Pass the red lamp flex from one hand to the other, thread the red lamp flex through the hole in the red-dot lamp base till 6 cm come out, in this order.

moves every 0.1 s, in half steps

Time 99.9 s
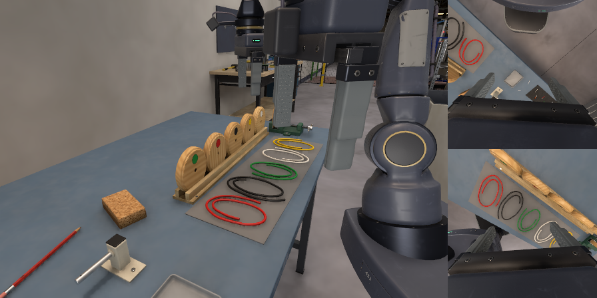C523 R516529414500600500481500598110e593471398 L522525313500600500519500402110e587471268

R504498498500500500460 L504498498
R499514489500502500460
R493536477500506500460
R485564463500510500500
R482588451501512502460
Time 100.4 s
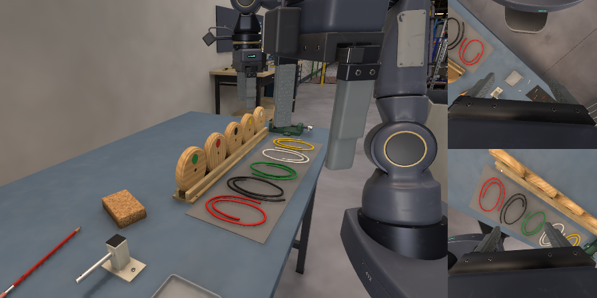C523 R513540408500600500487500599081e591471399 L522525313500600500519500402110e587471268

R478600444501514502460
R477598442500514500460
R478602444498514501460
R479606446499516503467 L502500499
R483608453501524502500
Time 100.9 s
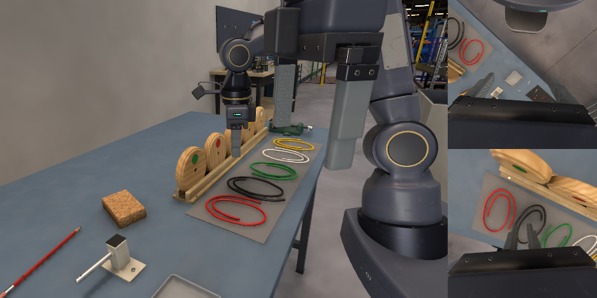C523 R508565395500600500499500600017e578474403 L522525313500600500519500402110e587471268

R486612464501534502500
R493598477498534501500
R497572486498528501500
R498540492501518502500
hold
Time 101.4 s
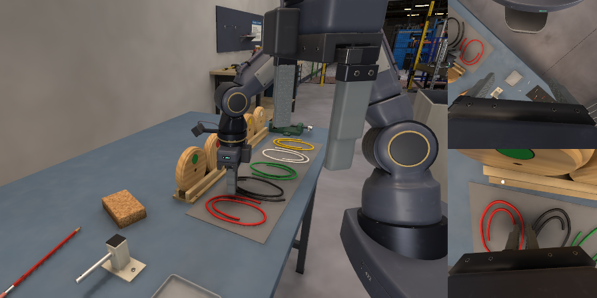C523 R505588389500600500525500597012e563479405 L522525313500600500519500402110e587471268

R502500499
hold
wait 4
R504496498
hold
R502498499
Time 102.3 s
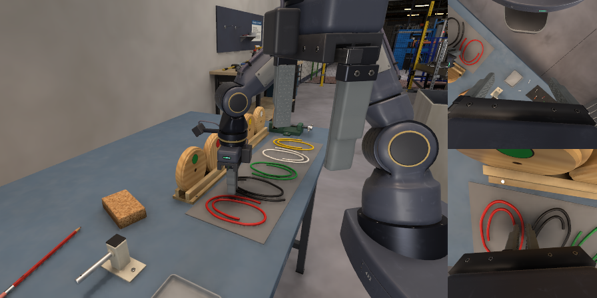C523 R505588389500600500525500597012e564479405 L522525313500600500519500402110e587471268

hold
R502500499
R503504501
R503508501
R503510501
R504510498
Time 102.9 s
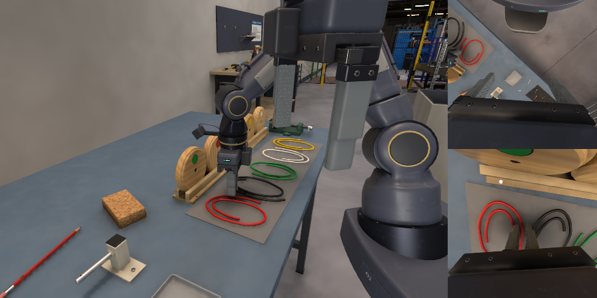C523 R505590389500600500525500597012e562479405 L522525313500600500519500402110e587471268

R504510498
R502510499
R502510499
R502510499
R502498499
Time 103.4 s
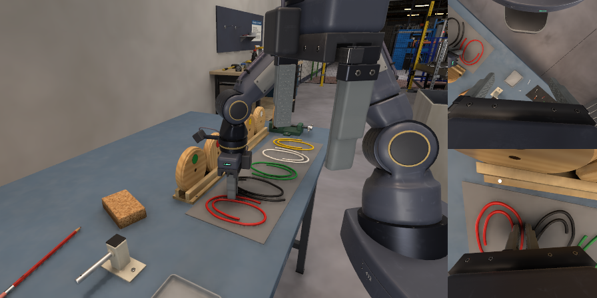C523 R505592389500600500525500597012e561480406 L522525313500600500519500402110e587471268

hold
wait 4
R502498499500500500488
R501498497
hold
hold
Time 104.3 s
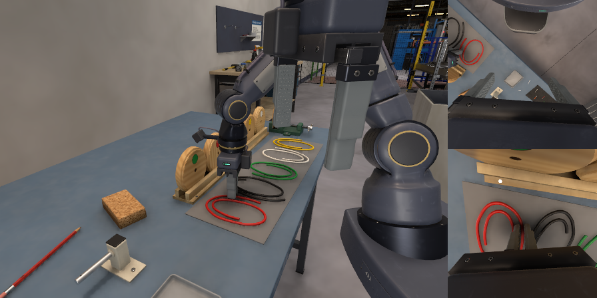C523 R505592389500600500525500597005e561480405 L522525313500600500519500402110e587471268

hold
hold
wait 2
R507474492500498500500 L498500510504492495460
R512446485500494500500 L496500522509484491460
R518418477500490500500 L492500533512474487460
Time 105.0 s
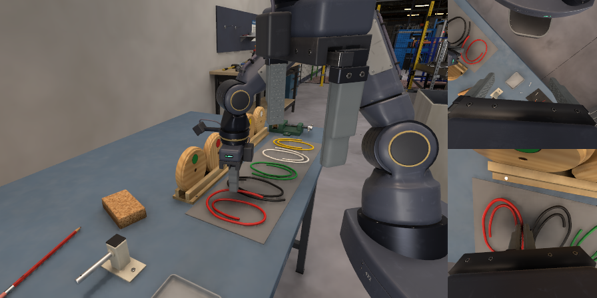C523 R507584387500600500522500598004e565478405 L521525316505600504527503404103e584471270

R520402474500488500500 L488500542514468484500
R521394471500488500500 L485500546517468480460
R519396472498484501500 L485500546517468480460
R515412477498470501500 L485500546518466482461
R509436487498458501500 L487500545518466482500
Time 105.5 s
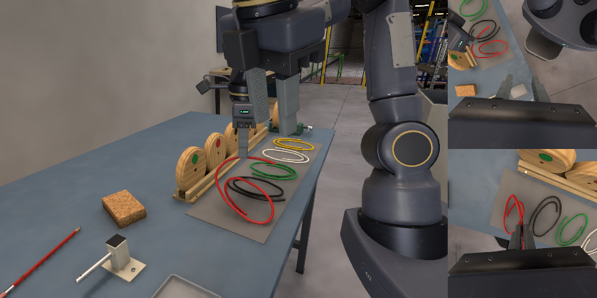C523 R511559381499600499502501600004e582473402 L517525329518596523556509418031e575475276

R504458494499450503500 L485500546518466482500
R501470497498444505500 L483498547518466482500
R500476500498442505500 L483498547518466482500
R500478500498444505500 L483498547517466480500
R500480500497446504500 L483498547517466480500
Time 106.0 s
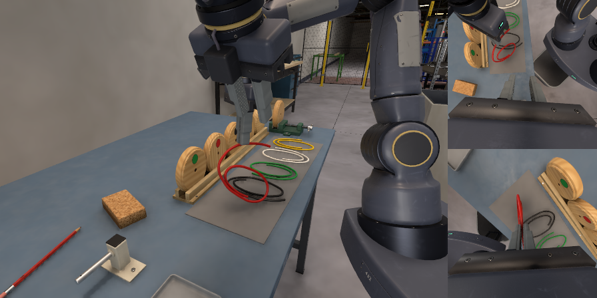C523 R511551380496600496452501588004e587472401 L511525342524587544581507442028e567479279

R500478500499444503500 L482498548518466482500
R500480500500444504500 L483500547518466482500
R500482500498444505500 L486506548516466483500
R502490499494444505500 L491524549514468488500
R502498499490444507500 L495544552508472494500
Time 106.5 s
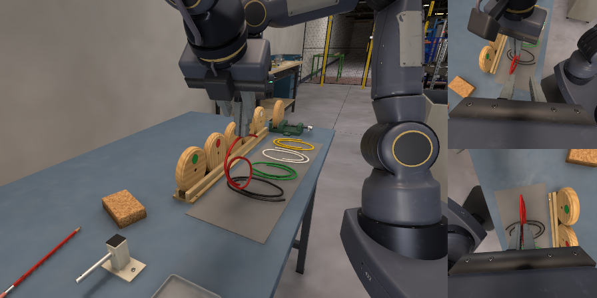C523 R510548381495599490415501552004e588472401 L507529355520576562595500470028e564481281

R501502497488446506500 L501556547504476498500
R501504497488448506500 L506558542502480499500
R501504497491460505500 L505546531501486502500
R501502497493472504500 L504534521499490503500
R502500499496484502500 L505516509
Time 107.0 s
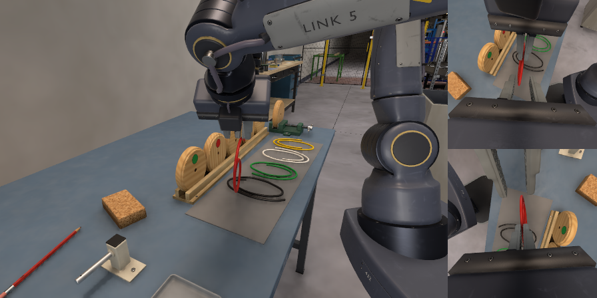C523 R510549381496598479401500517004e588472401 L507542365511576565599500484028e565481284

L504504503500498500500
hold
hold
L503498496
hold
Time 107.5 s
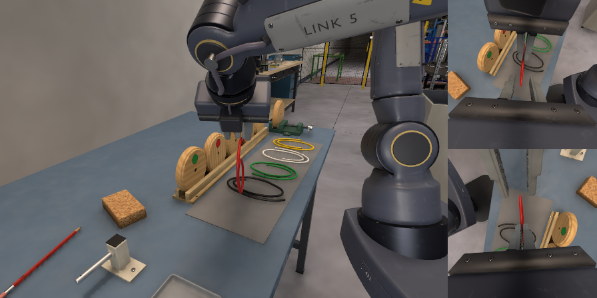C523 R510549381497598479401500516004e588472401 L507542365510576565599500484028e565481285

R503498496
hold
hold
R504500498
hold
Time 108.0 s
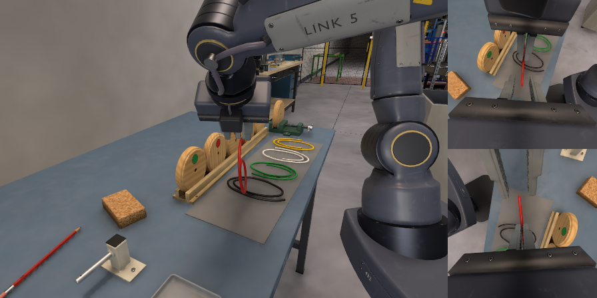C523 R510549380497598479401500516004e588472401 L507542365511576565599500484028e566481285

R504498498
hold
hold
hold
hold
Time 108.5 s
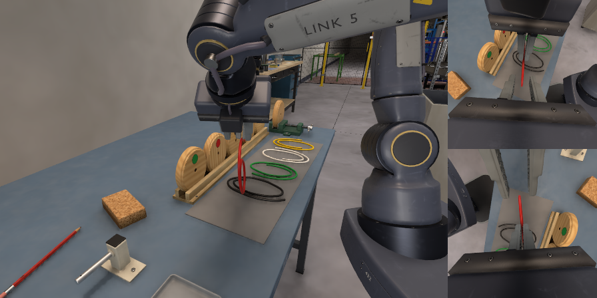C523 R510549380497598479401500516004e588472401 L507542365511576565599500484028e566481285

hold
hold
hold
hold
hold
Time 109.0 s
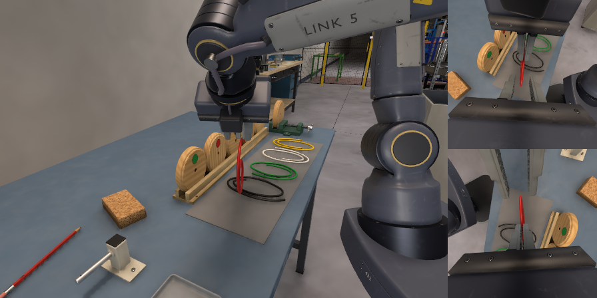C523 R510549380497598479401500516003e588472401 L507542365511576565599500484028e565481285

hold
hold
hold
hold
hold
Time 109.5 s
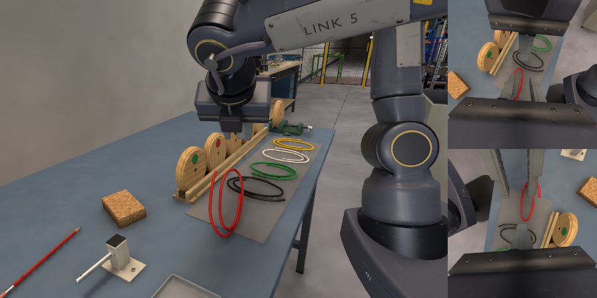C523 R510549380497598479401500516000e588472401 L507542365511576565599500484028e566481285

hold
hold
hold
hold
hold
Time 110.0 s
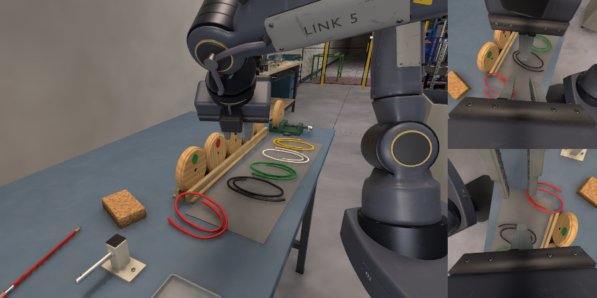C523 R510549380497598479401500516000e588472401 L507542365511576565599500484028e565481285

hold
hold
hold
R491508487503486501515 L502492486500492500500
R478518475505472502500 L499486471500484500500
R466528464509458504500 L495480455500474500500
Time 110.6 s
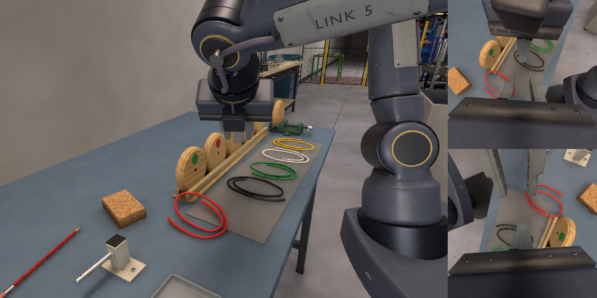C523 R508551378498598481400499506003e583473401 L507540362507576565599500490028e568479283

R458534457512448505500 L495476446500468500500
R455538451513444504500 L497472441501466502500
R453538452513444504500 L496474439500466500500
R452538450512444505500 L494474440500466500500
R450540451512442505500 L494472440500466500500
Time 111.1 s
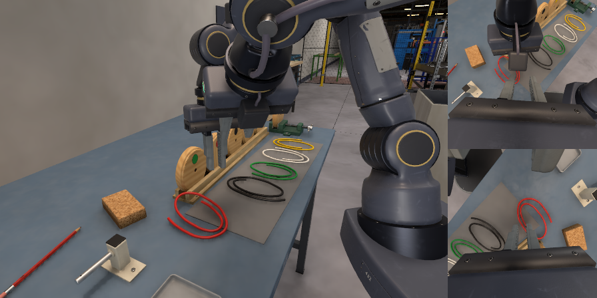C523 R496560367502600491408498461015e562478401 L505535348489575565598500518028e581472273

R454546454512444505500e419534487 L496472439500466500500
R456558457512444505500 L495472437500466500500
R465576466506450504500 L496474439500466500500
R476588474501456502500 L495476442500466500500
R486576482499468503500 L499480453498474501500
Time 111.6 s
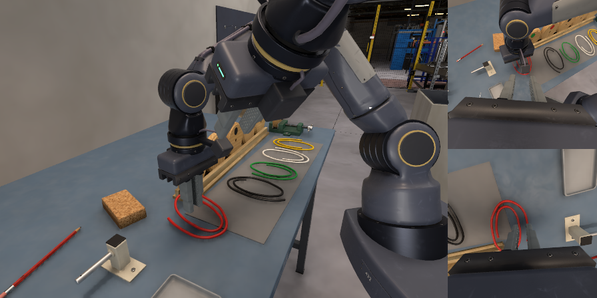C523 R484580356501600500442500419015e542488397 L503527331467575557586499551028e593469266

R493554490499478503500 L499486467498482501500
R498526496 L501492484
R502508499500498500500
R502498499500500500500 L502498499500500500500
hold
hold
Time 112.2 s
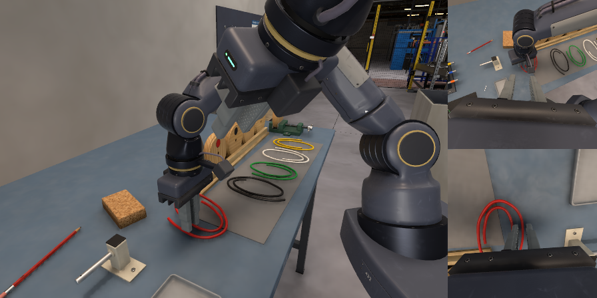C523 R483587354500600500450500413015e538491396 L503525326462575554582500557028e596469264

hold
L504498500
R501498502
L504498500
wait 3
R502500499
R501506497
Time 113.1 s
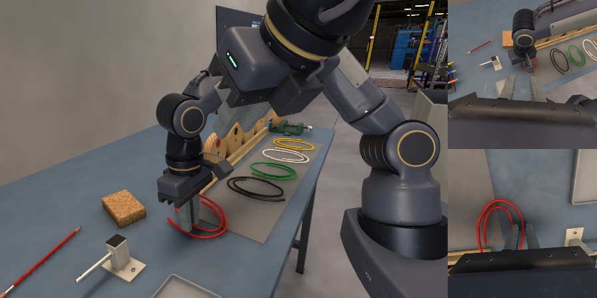C523 R483587355500600500450500413015e538491396 L503525326462575554582500557028e597469264

R501510497
R501510497
R502510499
R502510499
R502510499
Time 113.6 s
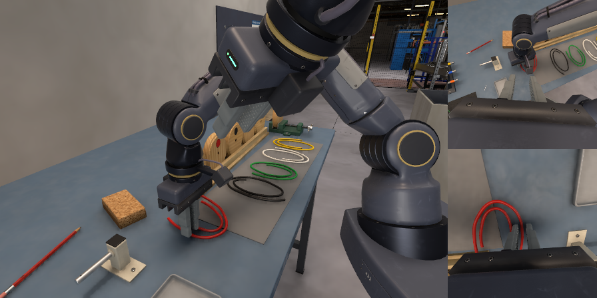C523 R482591354500600500450500413015e536492396 L503525326462575554582500557028e597469264

R502510499
R502510499
R503510501
R503510501
R502510499
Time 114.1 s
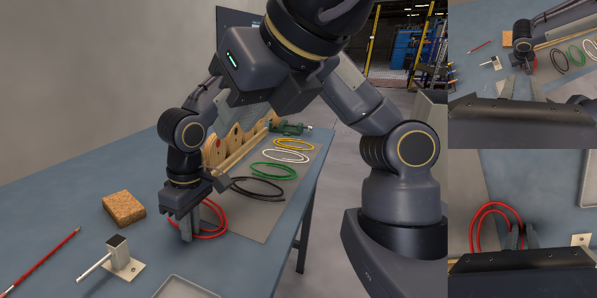C523 R482594354500600500450500413015e535493396 L503525326462575554582500557028e597469264

R502508499
R502498499
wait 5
R502498499500500500485
hold
hold
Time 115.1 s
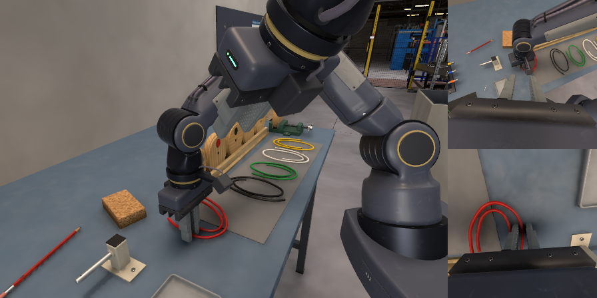C523 R482594354500600500450500413015e535493396 L503525326462575554582500557028e597469264

hold
hold
R503498501
hold
hold
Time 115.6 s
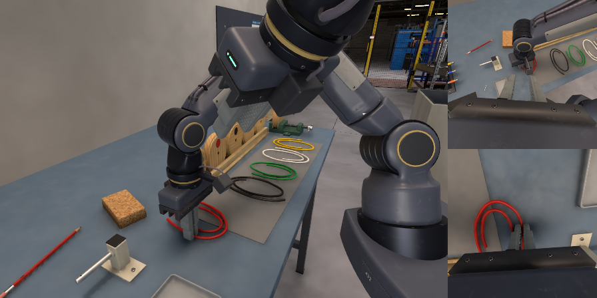C523 R482594354500600500450500413005e535493396 L503525326462575554582500557028e597469264

R507476501501502502500 L499506503
R513450503501504502500 L497514508
R518426504500508500500 L493522513
R523410506500512500500 L490528516
R523402506500512500500 L490532516
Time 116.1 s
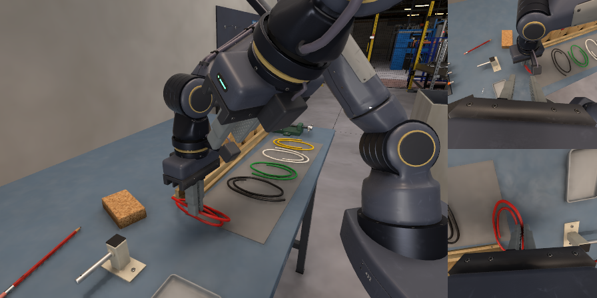C523 R486576356499600500444499417005e544486397 L501531330462575554582500557028e594469267

R523402502499512498500 L490530516
R518406495496518493500 L488530515
R510414488492526488500 L490530516
R498428479485532483500 L490532516
R491448469479534481500 L490530516
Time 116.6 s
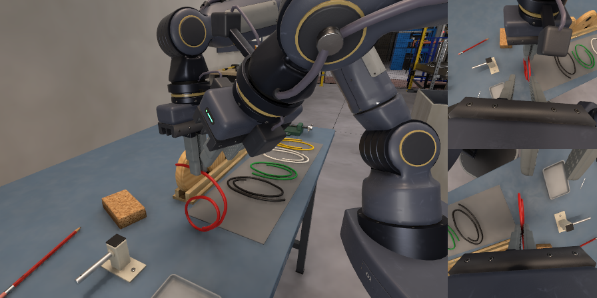C523 R488554353508599490427499432005e551482397 L497540334462575554582500557028e588470271

R490464471482530482500 L491524513
R493476481487520488500 L496514509
R497486490493510495500
R502494495 L502500499
L502500499
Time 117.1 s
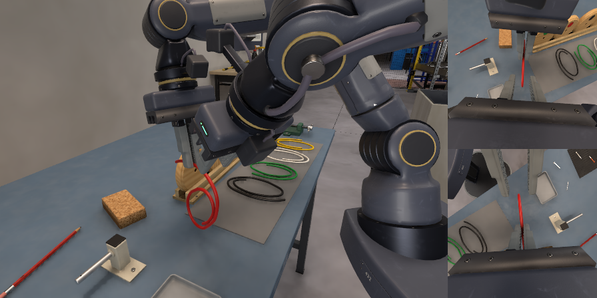C523 R487550349514597481419500442005e548483397 L496543336462575554582500557028e585471273

hold
hold
hold
hold
hold
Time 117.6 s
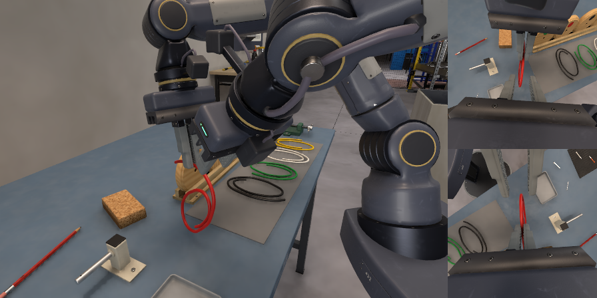C523 R487550349513597481419500442005e548483397 L496543336462575554582500557028e585471273

hold
hold
hold
hold
hold
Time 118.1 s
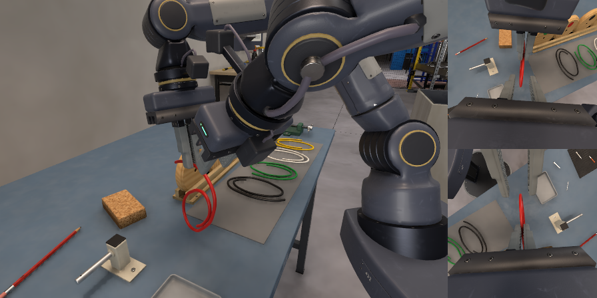C523 R487550349513597481419500442005e548483397 L496543336462575554582500557028e585471273

hold
hold
hold
hold
hold
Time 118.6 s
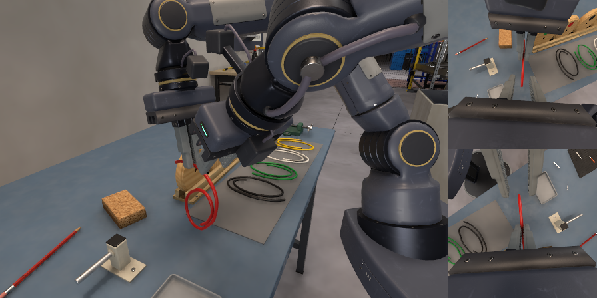C523 R487550349513597481419500442005e548483397 L496543336462575554582500557028e585471273

hold
hold
hold
hold
hold
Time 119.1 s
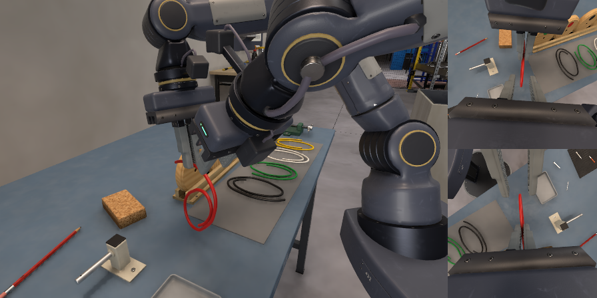C523 R487550349513597481419500442005e548483397 L496543336462575554582500557028e585471273

hold
hold
L491520513500498500500
L480538526
L480540526498498501500
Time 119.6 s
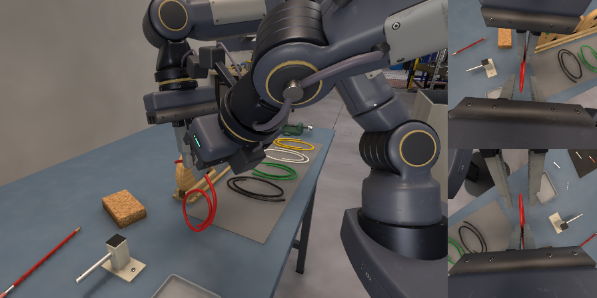C523 R487550349513597481419500442005e548483397 L494547339462576554581500558028e581472276

L486526516498498501500
L496512509
hold
hold
R502498499
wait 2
L502498499500500500472
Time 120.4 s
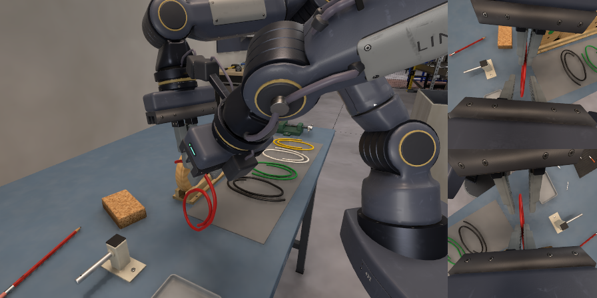C523 R487550349513597481419500442005e548483397 L491551341461576553581500559028e578474279

hold
hold
hold
hold
hold
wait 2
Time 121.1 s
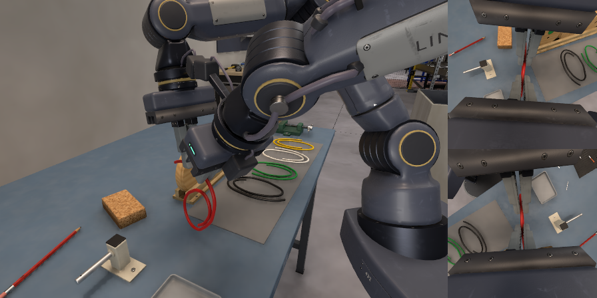C523 R487550349513597481419500442005e548483397 L492551341462576553581500559005e578474279

R504498498502500499525
hold
R504498498500500500500
hold
hold
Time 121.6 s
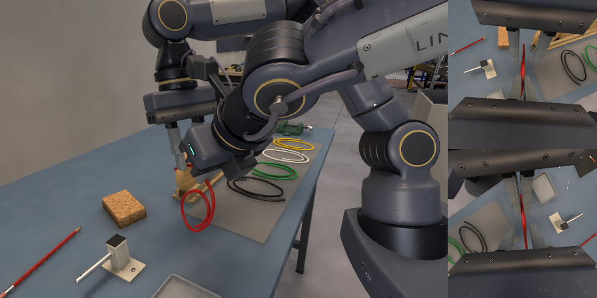C523 R487550349513597481419500442030e548483397 L491551341462576552581500559005e578474279

hold
R501484502
R496456506
R508440525497508499500
R530440554495518498500
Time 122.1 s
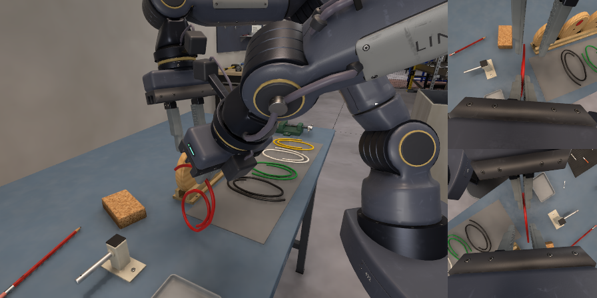C523 R487543351513597480417500444030e550482397 L491551341462576552581500559005e578474279

R550456580491528496500 L510500511500502500500
R563476593487536496500 L519502528500506500500
R567492596486538494500 L527504549501512502500
R571496599486538494500 L536508567503518501500
R567496596486538494500 L541510576502520499500
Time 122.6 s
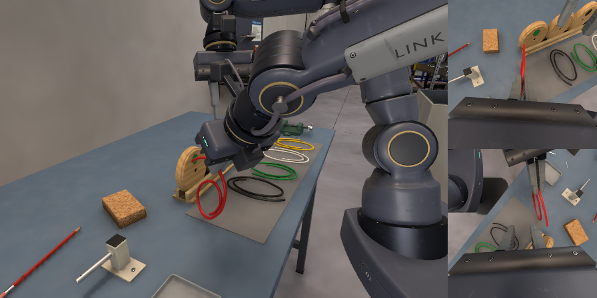C523 R504537379508593464403499476030e575475403 L498553353467576557587500550005e577474282

R568496598487540496500 L543508579500522500500
R568496598486538498500 L544512577501520502500
R565496597486536498500 L543520575503520501500
R566494599485538501500 L541532571505516502500
R565494597486538503500 L535544565511506503500
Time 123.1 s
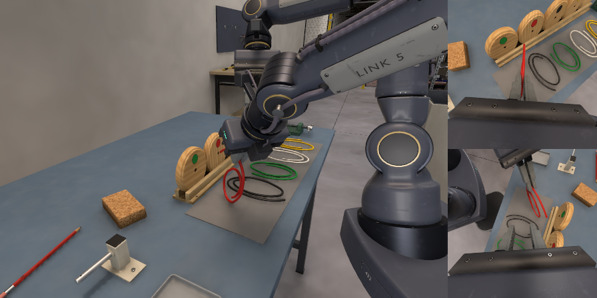C523 R522536406492586450401498513030e593471397 L508559374476574563594500535005e573477290

R567494601486538503500 L533554560513502504500
R565496601485538501500 L528560555514500506500
R555496586489532501500 L526562552514500506500
R543498566492526502500 L529564553514500506500
R526498538496514500500 L528554555513500504500
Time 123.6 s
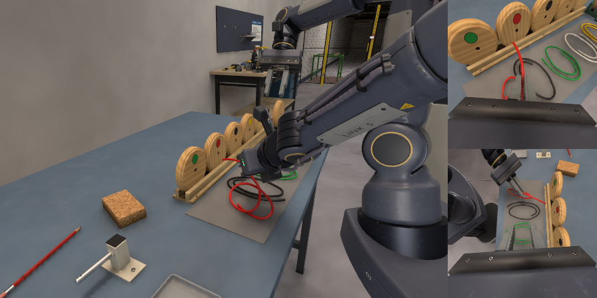C523 R536535429475580446409499542030e592470395 L516576390473564572594500535005e559487292

R512498514497506499500 L528544564511500503500
R504498503 L525528562508500503500
L519512546
L511500526
hold
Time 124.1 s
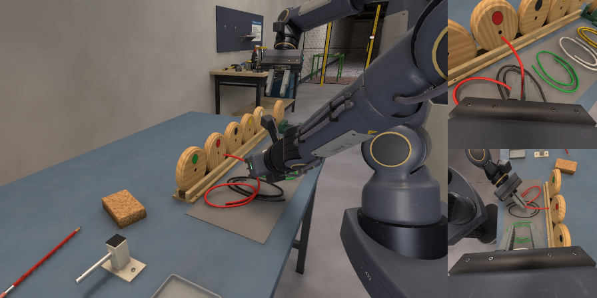C523 R536535430474580446410500543030e592471396 L520581402472561574594500535005e551496299

hold
hold
hold
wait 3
L496500506499500498500
L493500513496500497500
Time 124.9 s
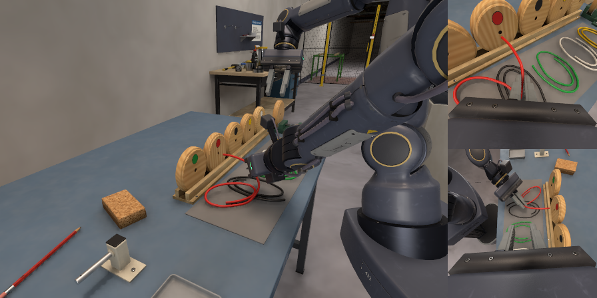C523 R536535430474580446410500543030e592471396 L520581402473561574594499535005e552496300

L494498514496500497500
L495496512499500498500
hold
hold
L502500499500500500500
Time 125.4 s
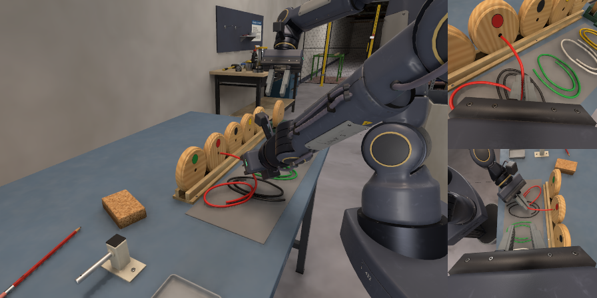C523 R536535430474580446410500543030e592471396 L518581405474563573594498535005e555495305

hold
hold
hold
L502498499500500500500
L501498502499500498500
L497498504
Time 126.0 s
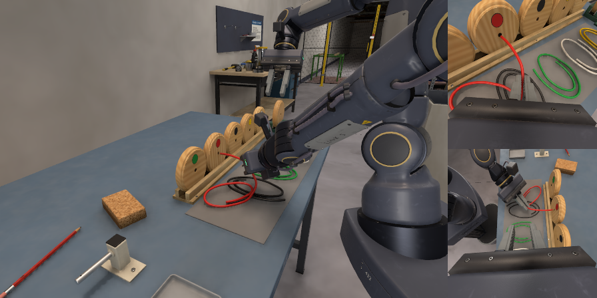C523 R536535430474580446410500543030e592471396 L518582405474564573594498535005e556495306

L495498503
L493498504
L491498505
L489498505
L486498507
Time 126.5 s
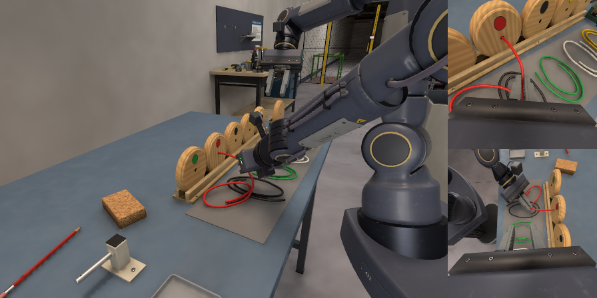C523 R536535430474580446410500543030e592471396 L516582407475564573594498535005e557496308

L483498511497496499500
L480496514492490497500
L478494518489486497500
L474492520488484495500
L474494520488482495500
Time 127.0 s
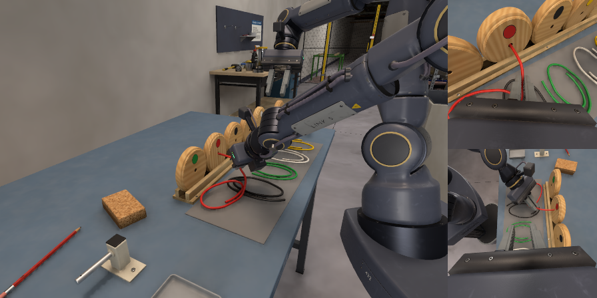C523 R536535430474580446410500543030e592471396 L510581411471569567591497542005e569497323

L474492520488480495500
L474494520487480496500
L474494520486480494500
L475494522486478494500
L474494520487478493500
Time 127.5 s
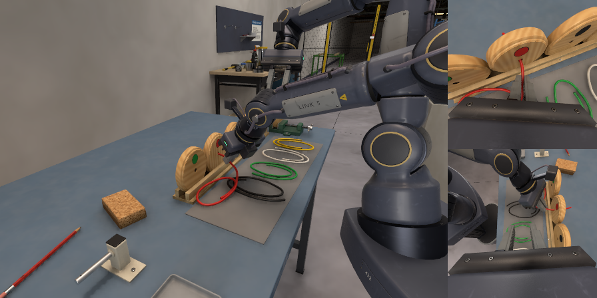C523 R536535430474580446410500543030e592471396 L502580417465579550580499560005e580509340

L481494516491484496500
L488496508494490496500
L495498503496494497500
hold
hold
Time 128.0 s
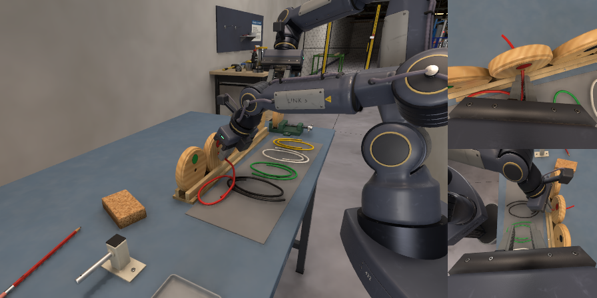C523 R536535430474580446410500543030e592471396 L499579420463583541574500567005e578517344

L502500499501500502517
hold
hold
hold
hold
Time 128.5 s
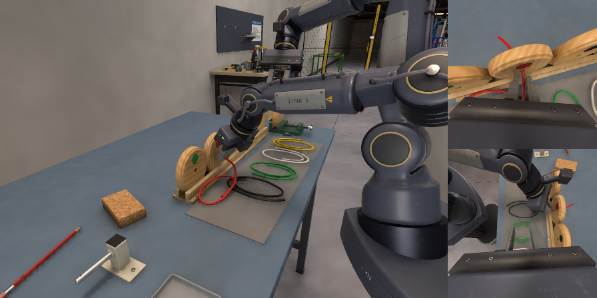C523 R536535430474580446410500543030e592471396 L499579420462583542574500567019e579517344

L501498497
L503494496
L506482495
L512468494
L520450490
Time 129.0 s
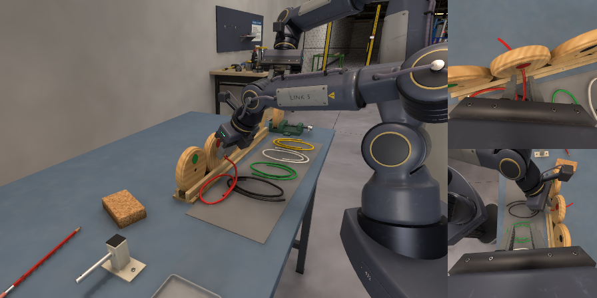C523 R536535430474580446410500543030e592471396 L499577420462583542574500567022e580514343

L525440487
L526434485
L524434485
L520448490
L513464491
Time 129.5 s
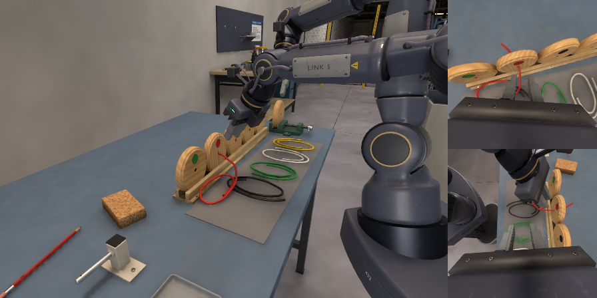C523 R536535430474580446410500543030e592471396 L505560416462583542574500567022e586505340

L508482494
hold
hold
hold
hold
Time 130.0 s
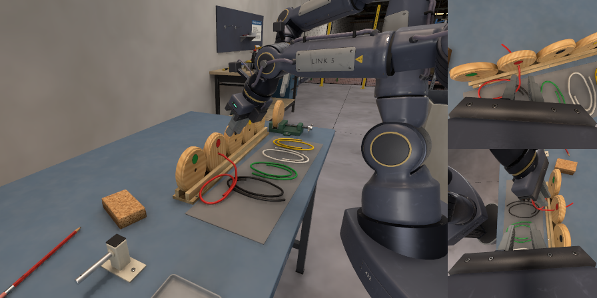C523 R536535430474580446410500543030e592471396 L506558416462583542574500567022e587503339

hold
hold
hold
hold
hold
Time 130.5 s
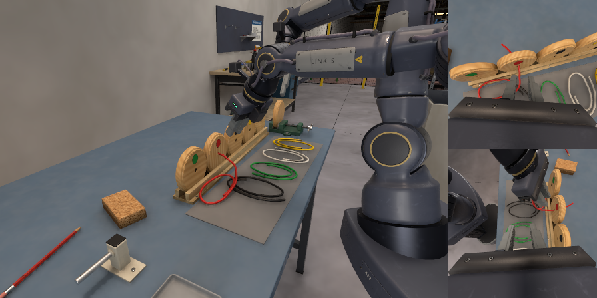C523 R536535430474580446410500543030e592471396 L506558416462583542574500567022e587504339

done
